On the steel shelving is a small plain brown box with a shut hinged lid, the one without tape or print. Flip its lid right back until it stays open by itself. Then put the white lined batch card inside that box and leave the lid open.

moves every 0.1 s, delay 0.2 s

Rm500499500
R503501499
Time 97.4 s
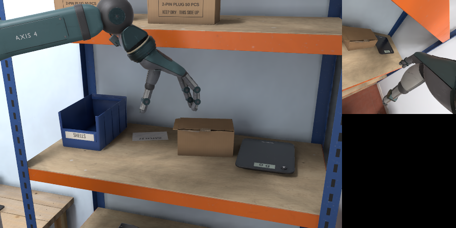C519 R499565451500600501597500526096t515488623i521606624m504606625e391539416

R507503498500501499500t500501500i500499500
R515507497501502497500t500503501i500498501m500499500
R524511495501502496500t500512503i500493502m500496500
R533516494501502495500t500505501i500495501m500495500
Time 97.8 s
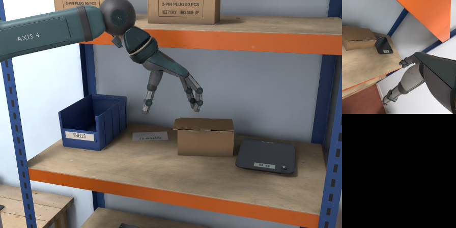C519 R503567450502600502597498525096t515489623i521604625m504605625e392539417

R540519495502503493500i500498501m500499500
R542520498502502491500t500507501i500495501m500498500
R543520503502501489500t500503500i500496500m500494500
R541520512502499488500i500492499m500489500
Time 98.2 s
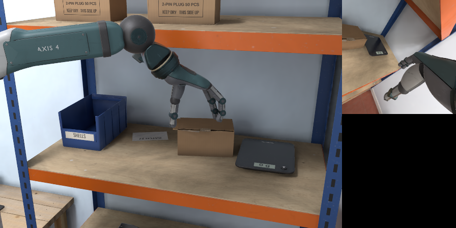C519 R519574449511599503597488521090t515496625i521600626m504602625e401541418

R537519521502498488500t500501499i500498499m500494500
R532515530503496487500t500502500m500499500
R526512537503495487500t500511501i500496501m500497500
R520510543503494488500t500504500i500496500m500495500
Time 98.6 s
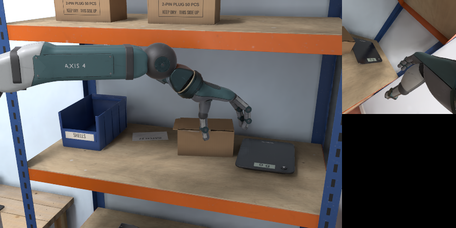C519 R536582458528596508593471523079t515500625i521594626m504594625e410544421

R515508548503493488500t500508499i500490500m500494500
R510506551504492488500t500505499i500491499m500495500
R506505551504492488500t500507499i500496499m500494500
R503505551504493488500t500503500i500496500
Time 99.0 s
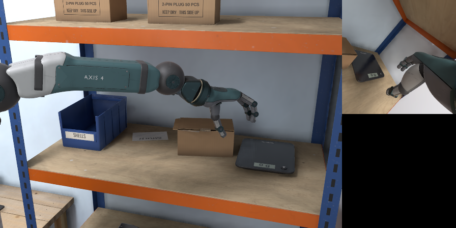C519 R544585477543589516584455530063t515509625i521585626m504588625e416547426

R502506550505493489500t500503500i500496500m500495500
R502507544505494490500t500504500i500495500m500495500
R501506537504495491500i500496500m500495500
R500505527503496493500t500502500i500498500m500499500
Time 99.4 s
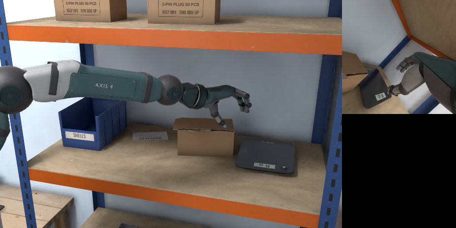C519 R546588498554580526572440535053t515513624i521580625m504582625e420551433

R500504517503498495500t500509499i500493499m500497499
R500502510t500501500i500499500m500499500
R500501504t500507499i500496499m500496499
R500500501500500500500t500497500i500503500m500499500
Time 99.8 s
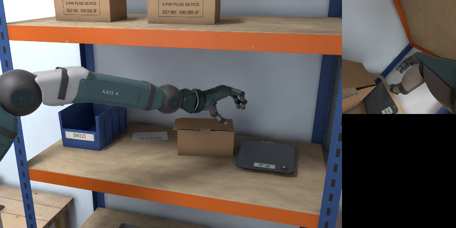C519 R546589507559575532566433535042t515519624i521574625m504579625e422553436

Rt500497500
Ri500503501
hold
hold
R499505504503499495500
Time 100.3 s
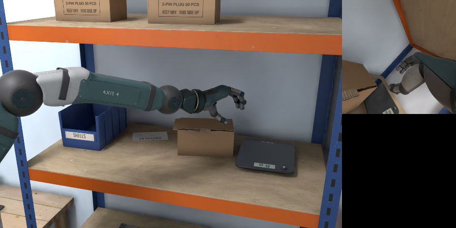C519 R546589507559574532566433535046t515516624i521577625m504578625e422553436

R498510509505499489500
R497512511506498487500
R497512510506498489500
R498512510504499493500
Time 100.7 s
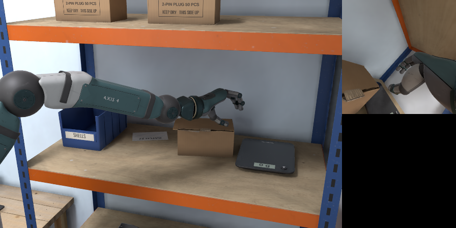C519 R546592510567564537556424532046t515516624i521577625m504578625e423554437

R500513510502499497500
R500510508501499500500
R500507507500499500500
R500505505
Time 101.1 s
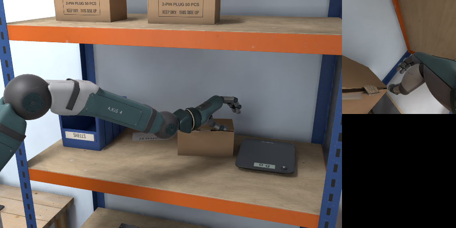C519 R545597514570559541551419529046t515516624i521577625m504578625e425556440

R501504504
R500503504
R500502505
R501502504500500501500t500498501
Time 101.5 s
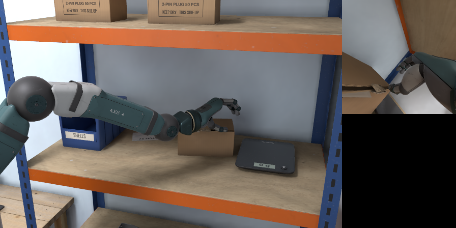C519 R545598516570558541550419530045t515518624i521577625m504578625e426558441

R501501502500500500500t501497501
R500499501501500498500t501496501
R499497500502500497500
R499495500502500496500t501496500
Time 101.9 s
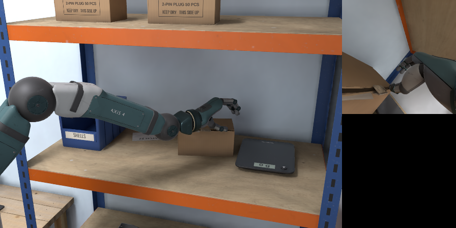C519 R546598517570558542550418530045t515517625i521577625m504578625e426558441

R499494501502500496500
R499493501502500497500t500500499
R499492501502500498500t500502500
R499490501
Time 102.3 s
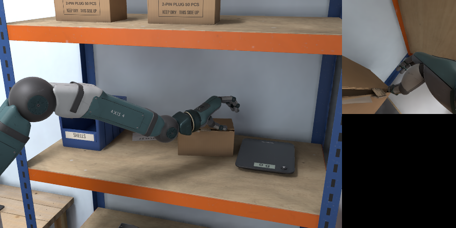C519 R545596517573553544545415527049t515514624i521577625m504578625e426558441

R500490501500500499500t500502500
R500490498
R499490493500501500500
R499490486499502503500
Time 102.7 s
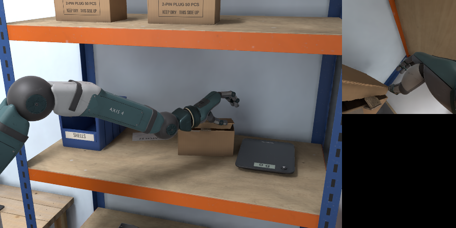C519 R545591517573552544544414527046t515516624i521577625m504578625e425557441

R499490483498502505500
R500494489
R500498496499501501500
hold
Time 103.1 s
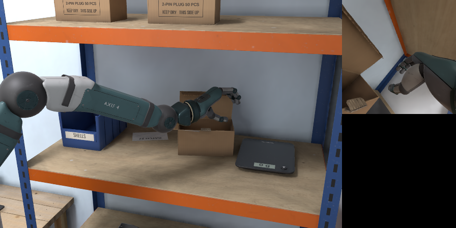C519 R545588512572556541549417527046t515516624i521577625m504578625e422554438

hold
R500499500500500500500
hold
R500500500
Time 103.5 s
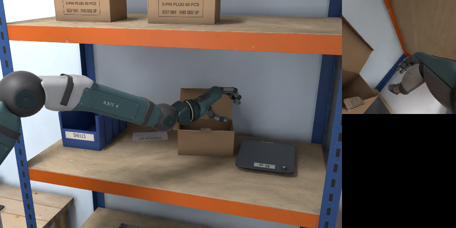C519 R545588512572556541549417528046t515516624i521577625m504578625e422554437

hold
hold
hold
hold
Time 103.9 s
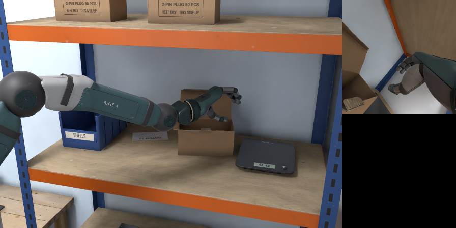C519 R545588511572556541549417528046t515516624i521577625m504578625e422554437

hold
hold
hold
hold
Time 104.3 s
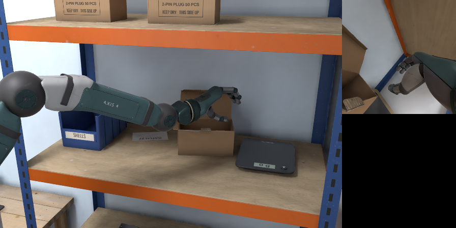C519 R545588512572556541549417528046t515516624i521577625m504578625e422554437

hold
hold
R496500508500499500500t500502500i500498500
R492501517500497501500t500508499i500495499m500498500
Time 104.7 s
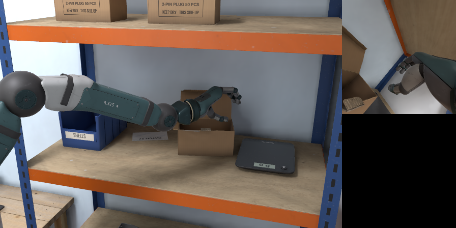C519 R545588512572556541549417528046t515516624i521577625m504578625e422554438

R486501528499495501500t500505500i500495500m500496501
R482501535499494501500t500504500i500495500m500490500
R480501538499494501500t500503500i500496500m500496500
R479502540499493502500i500495500m500495500
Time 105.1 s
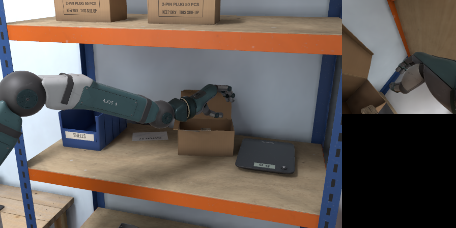C519 R539588522569557545548418531036t515522624i521572625m504574625e421554441

R476504542499493502500t500503500m500497500
R474506544499493501500t499500500i501500500m500499500
R478510542498493502500t500507499i500496499m500498499
R483513538498494503500t500502500i500499500m500499500
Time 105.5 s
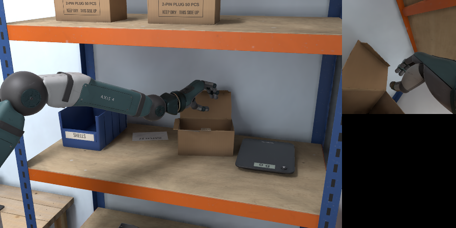C519 R529590540562560551546420538029t515524624i521568625m504568625e420556446

R490516532498496503500t501507499i499495499m500497499
R496519524498497502500t501513497i500491498m500494499
R499515515499498502500t500502500i500499500m500499500
R499505505t499495501i500504501m500502501
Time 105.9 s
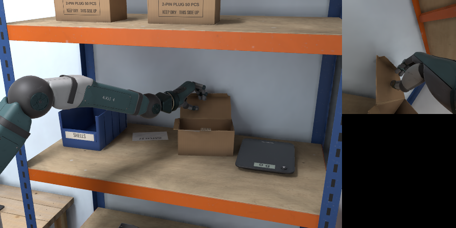C519 R524596553557564552546423543021t516529623i521565625m504567625e421560452

R498490491499501501500t499489502
R495478480497502503500t499489502i500505501m500503501
R484477479494501506500t500495501m500502500
R470483484492499509500t500496500i500505500m500504500
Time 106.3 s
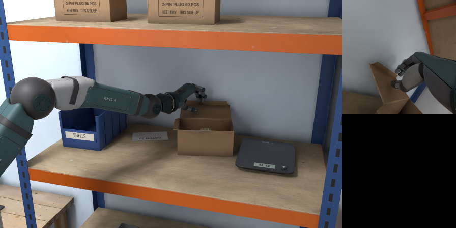C519 R523594551555567551549425545026t515526624i521567625m504568625e420559451

R458491492490497511500
R451498496489495512500t500496500i500505500m500505500
R447501499488494512500
R448502500487494512500t500496500i500504500m500504500
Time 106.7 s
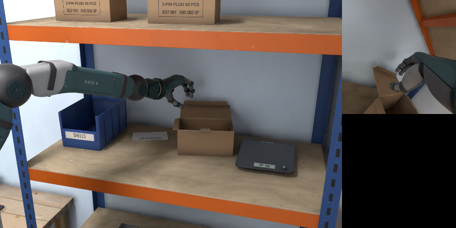C519 R506591546542580542557440557035t515522624i521572625m504572625e409549443

R453506500487494512500
R459512501487495512500t500497500i500503500m500503500
R466517502486496512500
R471521502486496512500t501497500i500503500m500503500
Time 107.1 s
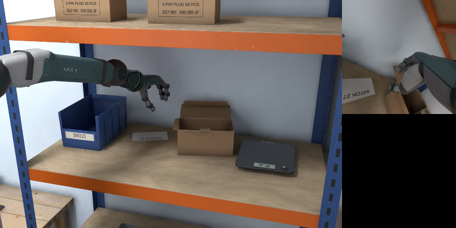C519 R485594545524593528560463571042t515518624i521576625m504576625e402546440

R473524502486496512500i500502500
R473524503486496512500t500497500i500503500m500503500
R473524503486496511500t500498500
R474523502486496510500t500498500i500502500
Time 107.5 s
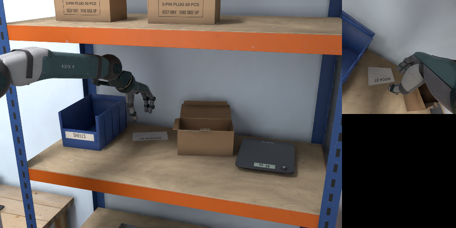C519 R473604544506599509559489580048t515515624i521578625m504579625e402547444

R479518501488497509500
R485513502491498506500
R492507501496499503500
hold
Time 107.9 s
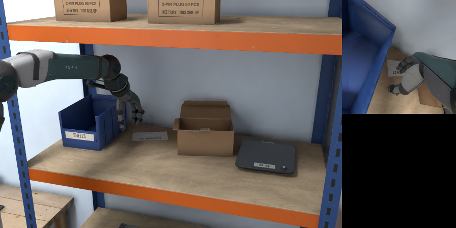C519 R463612544494599491556511582051t515514624i521580625m504580625e404550449

R499500500
hold
Ri500501500
Rt516505501i501511500m500505501
Rt542529493i502529495m500520502
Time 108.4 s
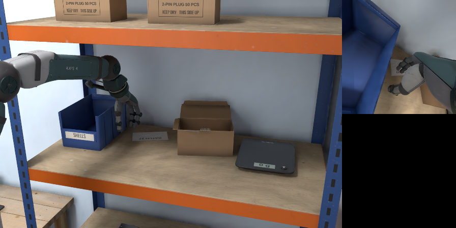C519 R462613544493599490555512582051t515514624i521580625m504580625e404550450

Rt553552477i504546485m500543497
Rt538569460i504545479m500560482
Rt506566454i503532480m500547480
Rt489544468i502516487m500526484
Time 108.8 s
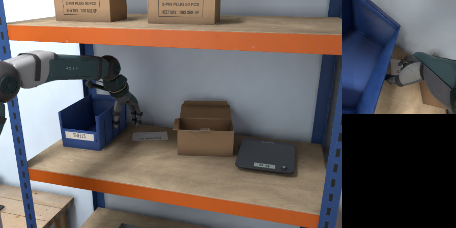C519 R462613544493599490555512582051t563547614i524616618m504610627e404550450

Rt484524483i501509492m500511491
Rt493507495i501506494m500507494
R500501500499500501500t494503500m500506495
R501509501496500503500t496501501m500503496
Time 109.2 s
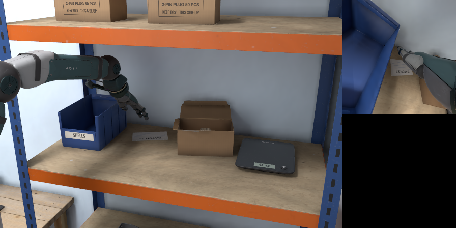C519 R462613544493599490555512582028t560602574i526641600m504649607e404550450

R502519502492500505500i500499500
R502525502491500506500
R502524502493500505500i500499500m500499500
R501518501496500503500i501504495m500499500
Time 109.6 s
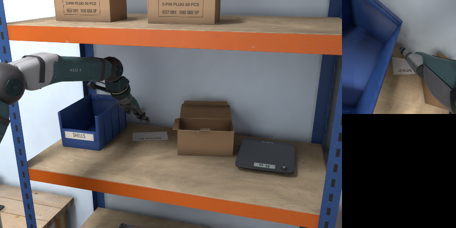C519 R463618544488598482554521581027t555604574i526640601m504651605e408555455

R500513499m500503496
R498508493m500504494
R496506486499501501500i500504495m500504495
R494504475498503502500m499502497
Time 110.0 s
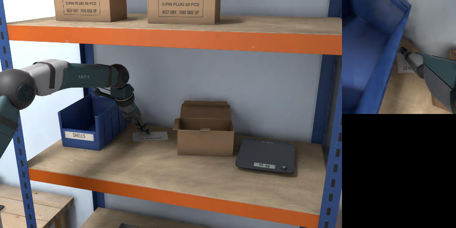C519 R463624544486597479554526580026t555604574i527640601m505651605e408556456

R491502463498503502500m499497502
R491502456498504501500i500499500m499499499
R492502453498505501500i500503496m499497502
R494502451498505502500m499499498
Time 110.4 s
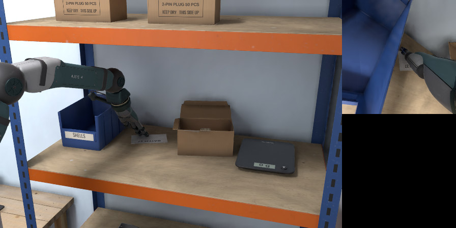C519 R460625532485597479556526579028t555604574i526641601m505654601e403548446

R495502451498506502500m498496502
R498502451498507502500m498497500
R501501451498507501500m498500497
R506501452499508501500i500499500m499499501
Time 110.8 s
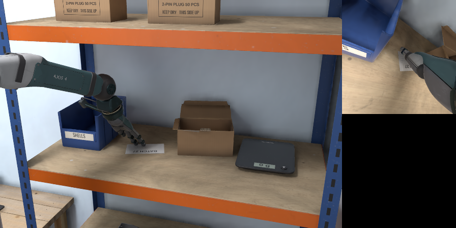C519 R458625512483597480563526574028t555604574i526641601m505654599e396542432

R510501453499510501500i501503496
R516500454499511501500m499498504
R520501455499511501500i501504494
R526501458499511501500m499497504
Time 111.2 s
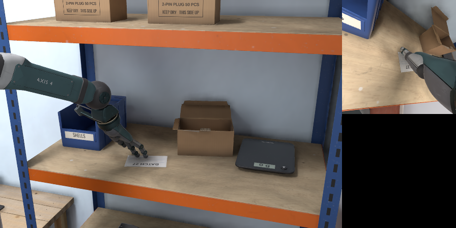C519 R460625492480597483572526564028t555604574i526640601m504655598e390539422

R530501460499512501500i500499500
R532501464499511501500i500502497m499497505
R531501468499510501500i500499500m499497505
R524502475499507501500i500504495
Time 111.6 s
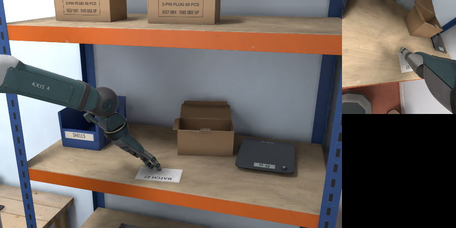C519 R471625476477596486582526551028t555604574i526640602m504654599e391539420

R516502483499505501500
R509502490i500505493m498496505
Rm498495505
Ri501503496m498495505
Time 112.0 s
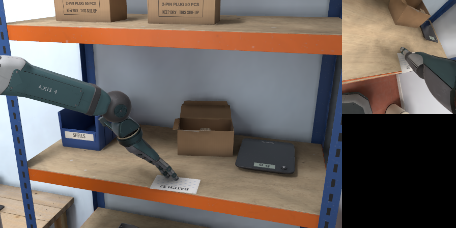C519 R480625467477597489587526543028t555604574i526640601m505655600e393539420

Ri500499500m498495505
R500502500m498495506
Ri500503496
hold
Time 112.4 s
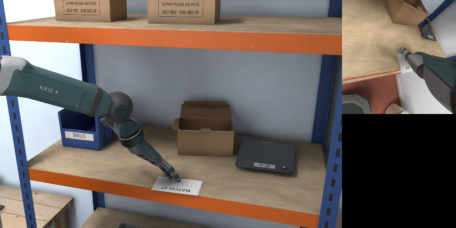C519 R480625467477597489587526543027t555604574i526639602m504654601e393539420

hold
R504503496499502502500
R507502491499503502500
R508502490499503502500
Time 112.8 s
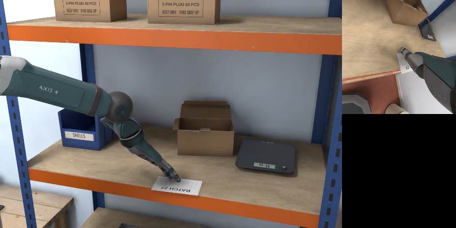C519 R481625466477597489587525542028t555604574i526640601m504653602e394539420

R508501492499503502500
R506493495
R504486498500501500500
R505484499502501495500m500499500
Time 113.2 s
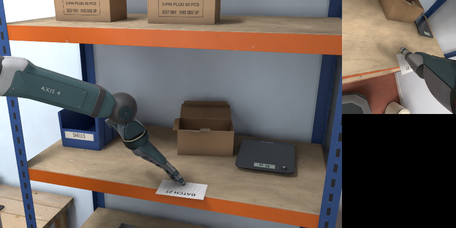C519 R484624463476597489588526539026t555604574i526640601m503651605e395540420

R507487499505501489500m501503497
R509491498506501486500m501504496
R510492498506501484500
R511493498507501484500m501501498
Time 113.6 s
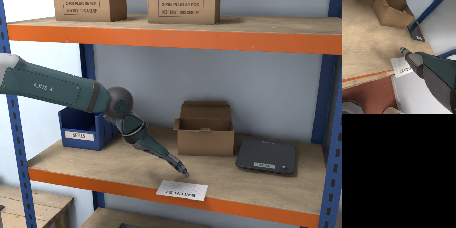C519 R487618462490599496592511538027t555604574i526640601m504652603e389539417

R511494498507502484500
R511495498506501484500
R510494498506501483500
R510494498506501483500
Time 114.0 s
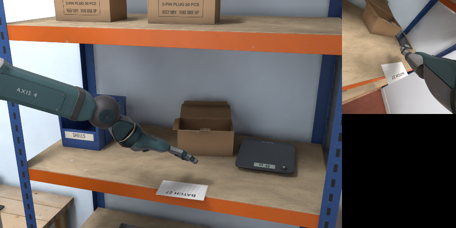C519 R492616462511599505592488536027t555604574i526641601m504653602e384538415

R510495498506501484500
R509496498505501487500
R507497498504501490500
R503498499502500494500
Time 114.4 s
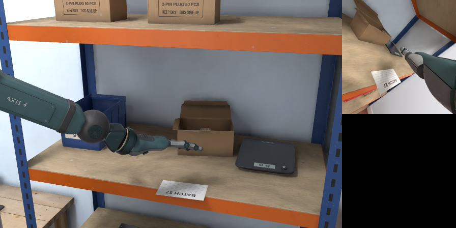C519 R498613462536592514586461532028t555604574i526641601m504653602e381538414

hold
hold
R500501500500500500500
hold
R500500500t501500500
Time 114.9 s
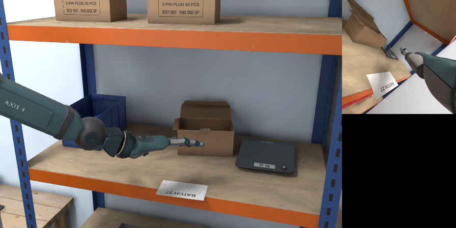C519 R499612462541590515584456531028t555604574i526641601m504653602e381538414

Rt511492504i500498502m500498503
Rt523467520i498487512m500487512
Rt514438538i496474519m500471520
Rt481414546i496473518m500466519
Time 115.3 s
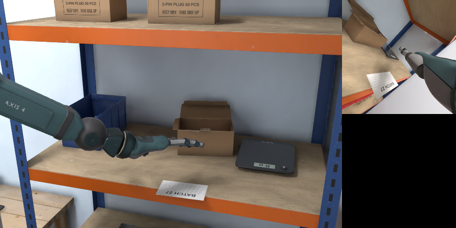C519 R499612462541590515584456531032t565596579i526636605m504650605e381538414

Rt442411532i497481511m500471512
Ri499488505m500482505
Rt468468501m500488502
Rt492487497
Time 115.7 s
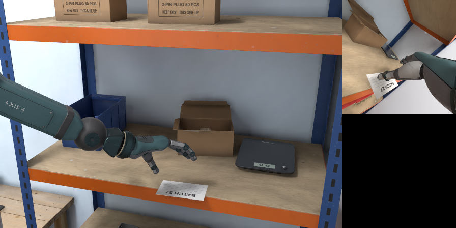C519 R499612462541590515584456531096t530500626i522609623m505613625e381538414

Rt494495498
Rt494501500i500496502m500496500
R501502499500500499500
R503504498501501498500t498505501i500494501m500497500
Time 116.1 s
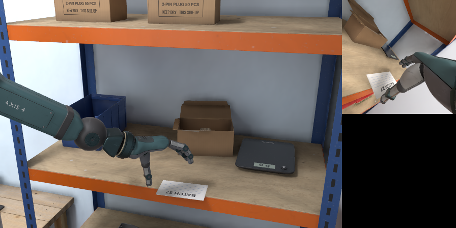C519 R499612462541590515584456531096t517488623i522606624m505606625e381538414

R505508497501501497500i500497501m499500500
R506510496501501496500t500507502i500497501m500499500
R506511495502502495500t500504500i500497500m500495500
R506512495502502495500t500505500m500492500
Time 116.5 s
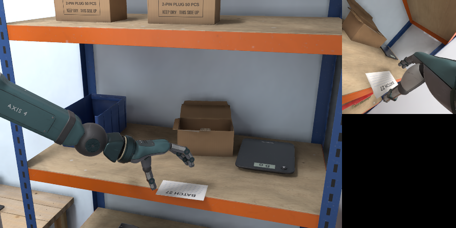C519 R501615461545588516583452530093t516494624i521601626m504604625e383538415

R503514495502501493500t500502499m500495500
R499516496502501491500t499503499i500498499m500495500
R495517497503500490500t499504500i500497500m500495500
R494517499503500490500t500505500i500493500m500492500
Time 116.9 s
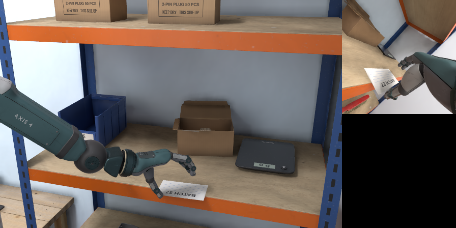C519 R503621459554582518578443526083t515499624i521596626m504597625e388539416

R494515500504500489500t500506500i500495500m500495500
R494511502505499487500i500493500m500495500
R494507503505499485500t500505500i500496500m500495500
R494505504505499484500t500505500i500496500m500495500
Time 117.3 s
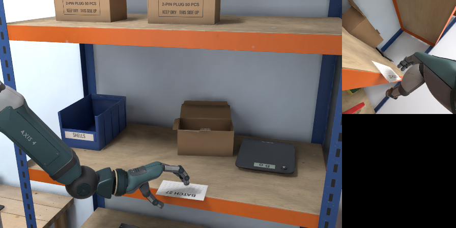C519 R500627459567570523567429523070t515505624i521589626m504590625e396540419

R494505505506499483500t500505500i500496500m500495500
R494505505506498483500t500505500i500493500m500495500
R496504505505499486500t500505500i500496500m500495500
R497503503503499490500t500504500i500495500m500495500
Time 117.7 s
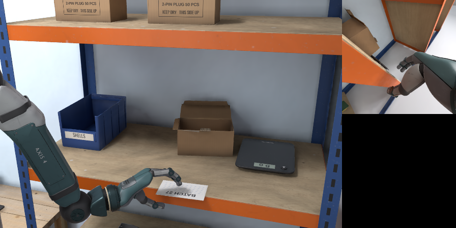C519 R498628461581550530547413517058t515510624i521584626m504584625e411545425

R498501502502499494500t500504500i500496500m500495500
Rt500501500i500499500m500499500
Rt500506500i500496500m500498500
R500500500500500500500t500501500i500499500
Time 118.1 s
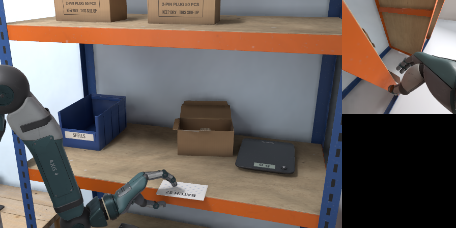C519 R497628462585541532538409514049t515514624i521579626m504578625e418549428

Rt500504500i500496500m500497500
Rt500504500i500494500m500495500
Rm500495500
Rt500504500i500494500m500495500
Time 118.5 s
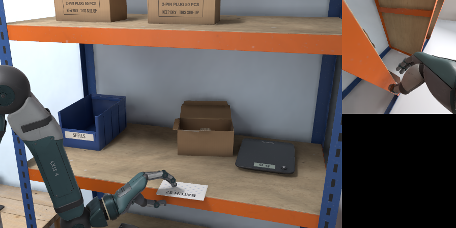C519 R497628462586541532538409514042t515518624i521575626m505576625e418549428

Rt500504500i500494500m500495500
Rt500504500i500494500m500495500
Rt500504500i500494500m500495500
Rt500504500i500494500m500495500
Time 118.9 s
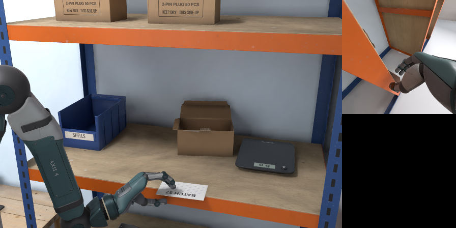C519 R497628462585541532538409514030t515523624i521567626m505569625e418549428

Rt500504500i500494500m500495500
Rt500505500i500494500m500495500
Rt500505500i500493500m500495500
Rt500505500i500493500m500495500
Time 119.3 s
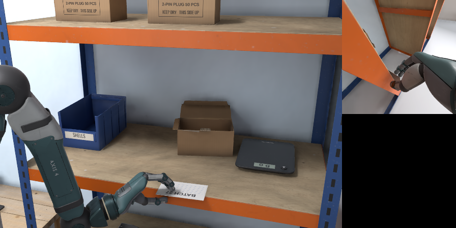C519 R497628462585541532538409514019t515527624i521560626m505563625e418549428

Rt500505500i500493500m500495500
Rt500505500i500494499m499495500
Rt500505500m499495500
Rt500503500m500495500
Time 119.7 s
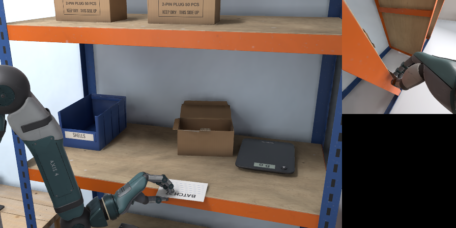C519 R497628462586541532538409514007t516533625i521553626m504557626e418549428

Rt500499500m500494500
Rt500503499i499495498m500499499
Rt500508497i499492497m500500498
Rt501512496i499491497m500500498
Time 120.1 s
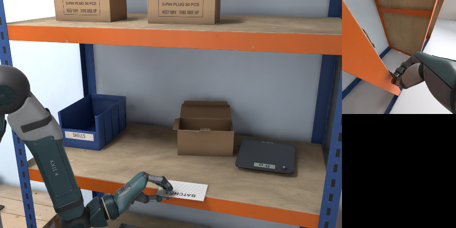C519 R497628462586541532538409514003t515534625i521553626m504552626e418549428

Rt501510497
Rt501508498i499491497m500498499
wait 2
R501494500499500502500
R502486501499500503500
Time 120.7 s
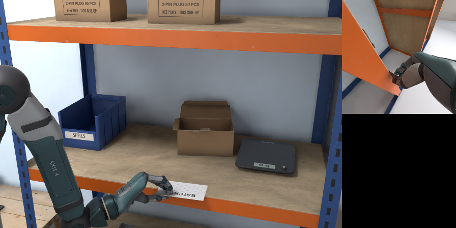C519 R497628462586540532538408514001t515537624i521553626m504554624e418549428

R502477501498500505500
R502471501497500507500
R501465500496500510500
R501461500495500514500
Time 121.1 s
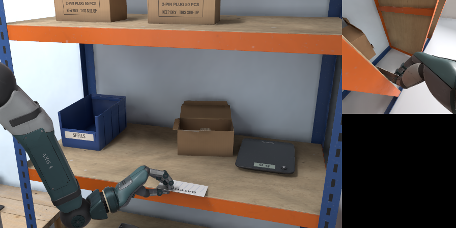C519 R498621462583546531543411516000t515537624i521551626m504553624e404542422

R500459500494500517500
R499460499494500517500
R499468499495500514500
R499478500496500511500
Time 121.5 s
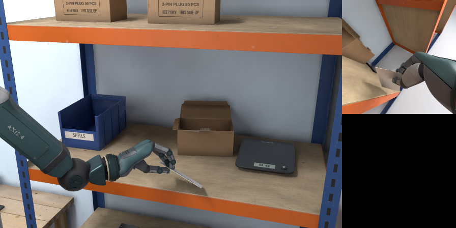C519 R498605462572564527560423523000t515538624i521551626m504553624e378538413

R500489500t501508498i499492497m501497500
R500497500499500502500
hold
hold
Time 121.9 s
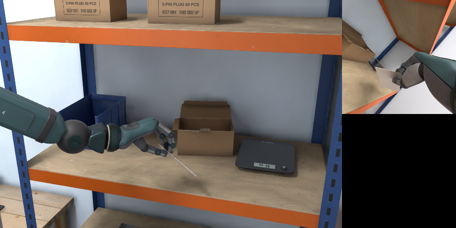C519 R497597462563574524569433526000t515538624i520551626m504553625e372538410

R500500500
hold
R501498504499499500500
R504495510497497499500
R508491521494495498500
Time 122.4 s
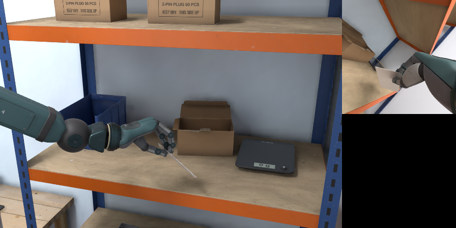C519 R498597462563574523569433526000t515538624i520550626m505553625e372538410

R512485532490492497500
R515482540488490497500
R515480543487490496500
R515480544487489495500
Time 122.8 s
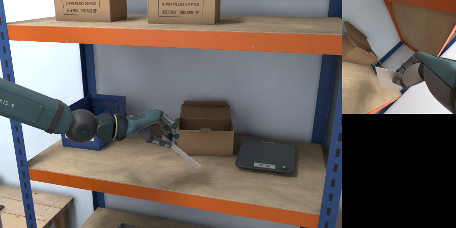C519 R502592472563575521564435541000t515538624i520550626m505553625e379538413

R515480545487490495500
R515483546488490495500
R516487547489490495500
R516492548491491496500
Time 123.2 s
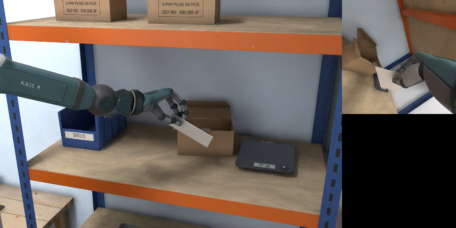C519 R509584491565574515552441562000t515538624i520550626m505553625e389539419

R517496550492491496500
R517499551492492496500
R517500551492492496500
R516504546493493496500
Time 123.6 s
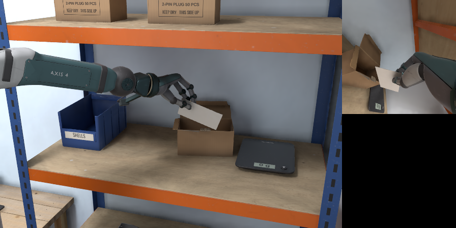C519 R516581511568572513540449576000t515538624i520550626m505553625e402543430

R514509540495494497500
R509518529496496498500
R504530516
R501537506500499499500
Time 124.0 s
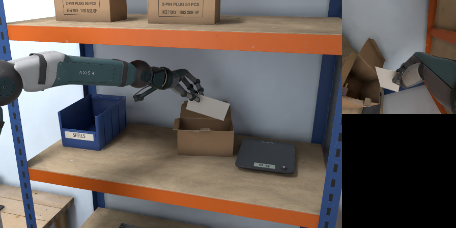C519 R523583530570571513530455584000t515538624i520550626m505553625e413550441

R499539502t502508497i500492497m500497498
R499537501
R500530500
R500522499
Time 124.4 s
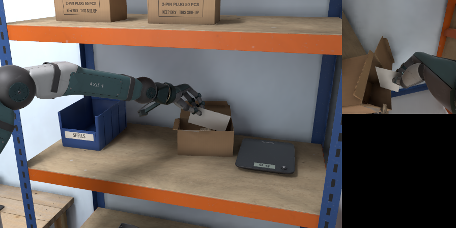C519 R523599532570570513528456585000t515538624i521550626m505553625e416553444

R500513500
R500506500
hold
hold
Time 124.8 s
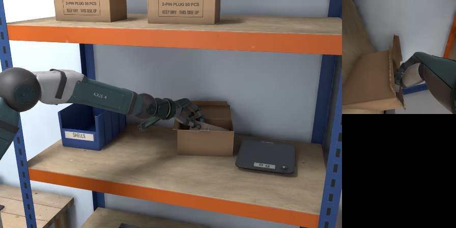C519 R523608532570570513528456585000t515538624i521550626m505553625e417554445

hold
Rt501504499i500496499m500499500
Rt500500501i500499500m500499500
Rt500498500i500502500m500502500
Rt500496500i500504500m500504500
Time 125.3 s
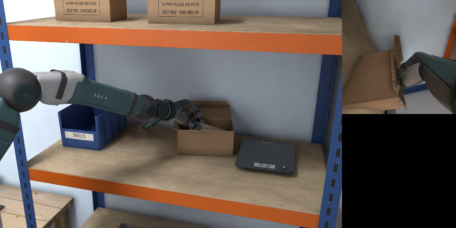C519 R523608532570570513528456585000t515538624i521551626m505553625e417554445

Rt500490499i500517500m500509500
Rt500488500i500519500m500511500
Rt500492500i500515500
Rt500499500i500505499
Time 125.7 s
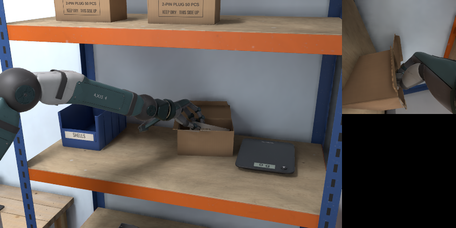C519 R523608532570570513528456585012t515531624i521557627m505559625e417554445

Rt500502500
Ri500498499
hold
hold
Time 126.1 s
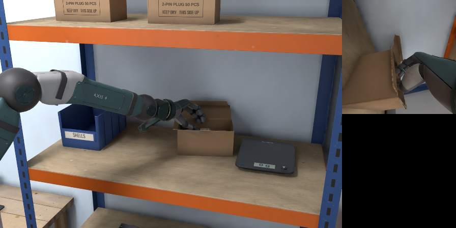C519 R523608532570570513528456585024t515527624i521566626m505565625e417554445

R497495500
R494490499
R491482498500499500500
R489475498
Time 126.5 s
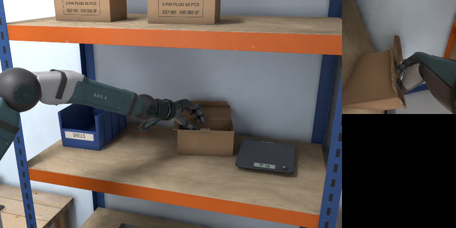C519 R523606532570570513528456585023t515528624i521566625m505565625e416553444

R489466498502500501500
R490460497504501503500m500501500
R493459492505503505500
R497463486507505506500t500498500i500502500m500502500
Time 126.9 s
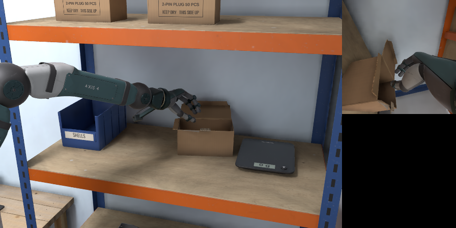C519 R518594531569570515528454584023t515528624i521566625m505565625e410549440

R505474474509508507500
R512487464509510509500t500497500i500503500m500503500
R515495459510511509500
R515497459510511508500t500498500i500502500m500502500
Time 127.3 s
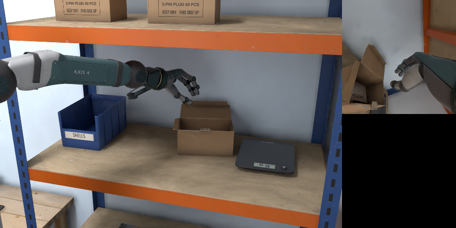C519 R518581523563575517540449576026t515526624i521567625m505567625e407545434

R512498467508509506500
R509498477505506504500
R505500488502503502500
hold
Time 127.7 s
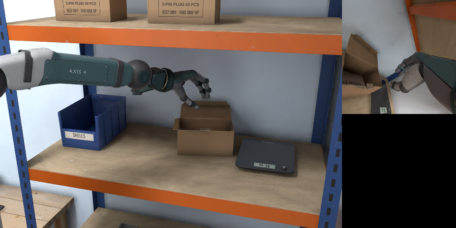C519 R523580508558580518556445562030t515524624i521569625m504569625e405544430

hold
R501500499
hold
hold
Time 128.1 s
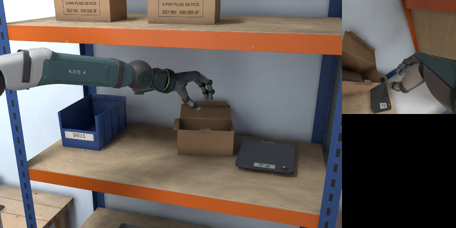C519 R524580506557580518558445560030t515524624i521570625m504569625e405544430

hold
hold
hold
hold
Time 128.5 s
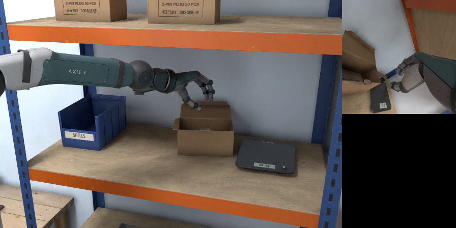C519 R524580506557580518558445560030t515524624i521570625m504569625e405544430

hold
hold
hold
hold
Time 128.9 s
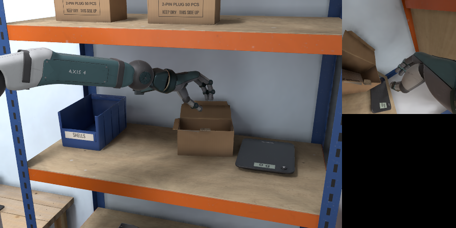C519 R524580506557580518558445560030t515524624i521570625m504569625e405544430

done
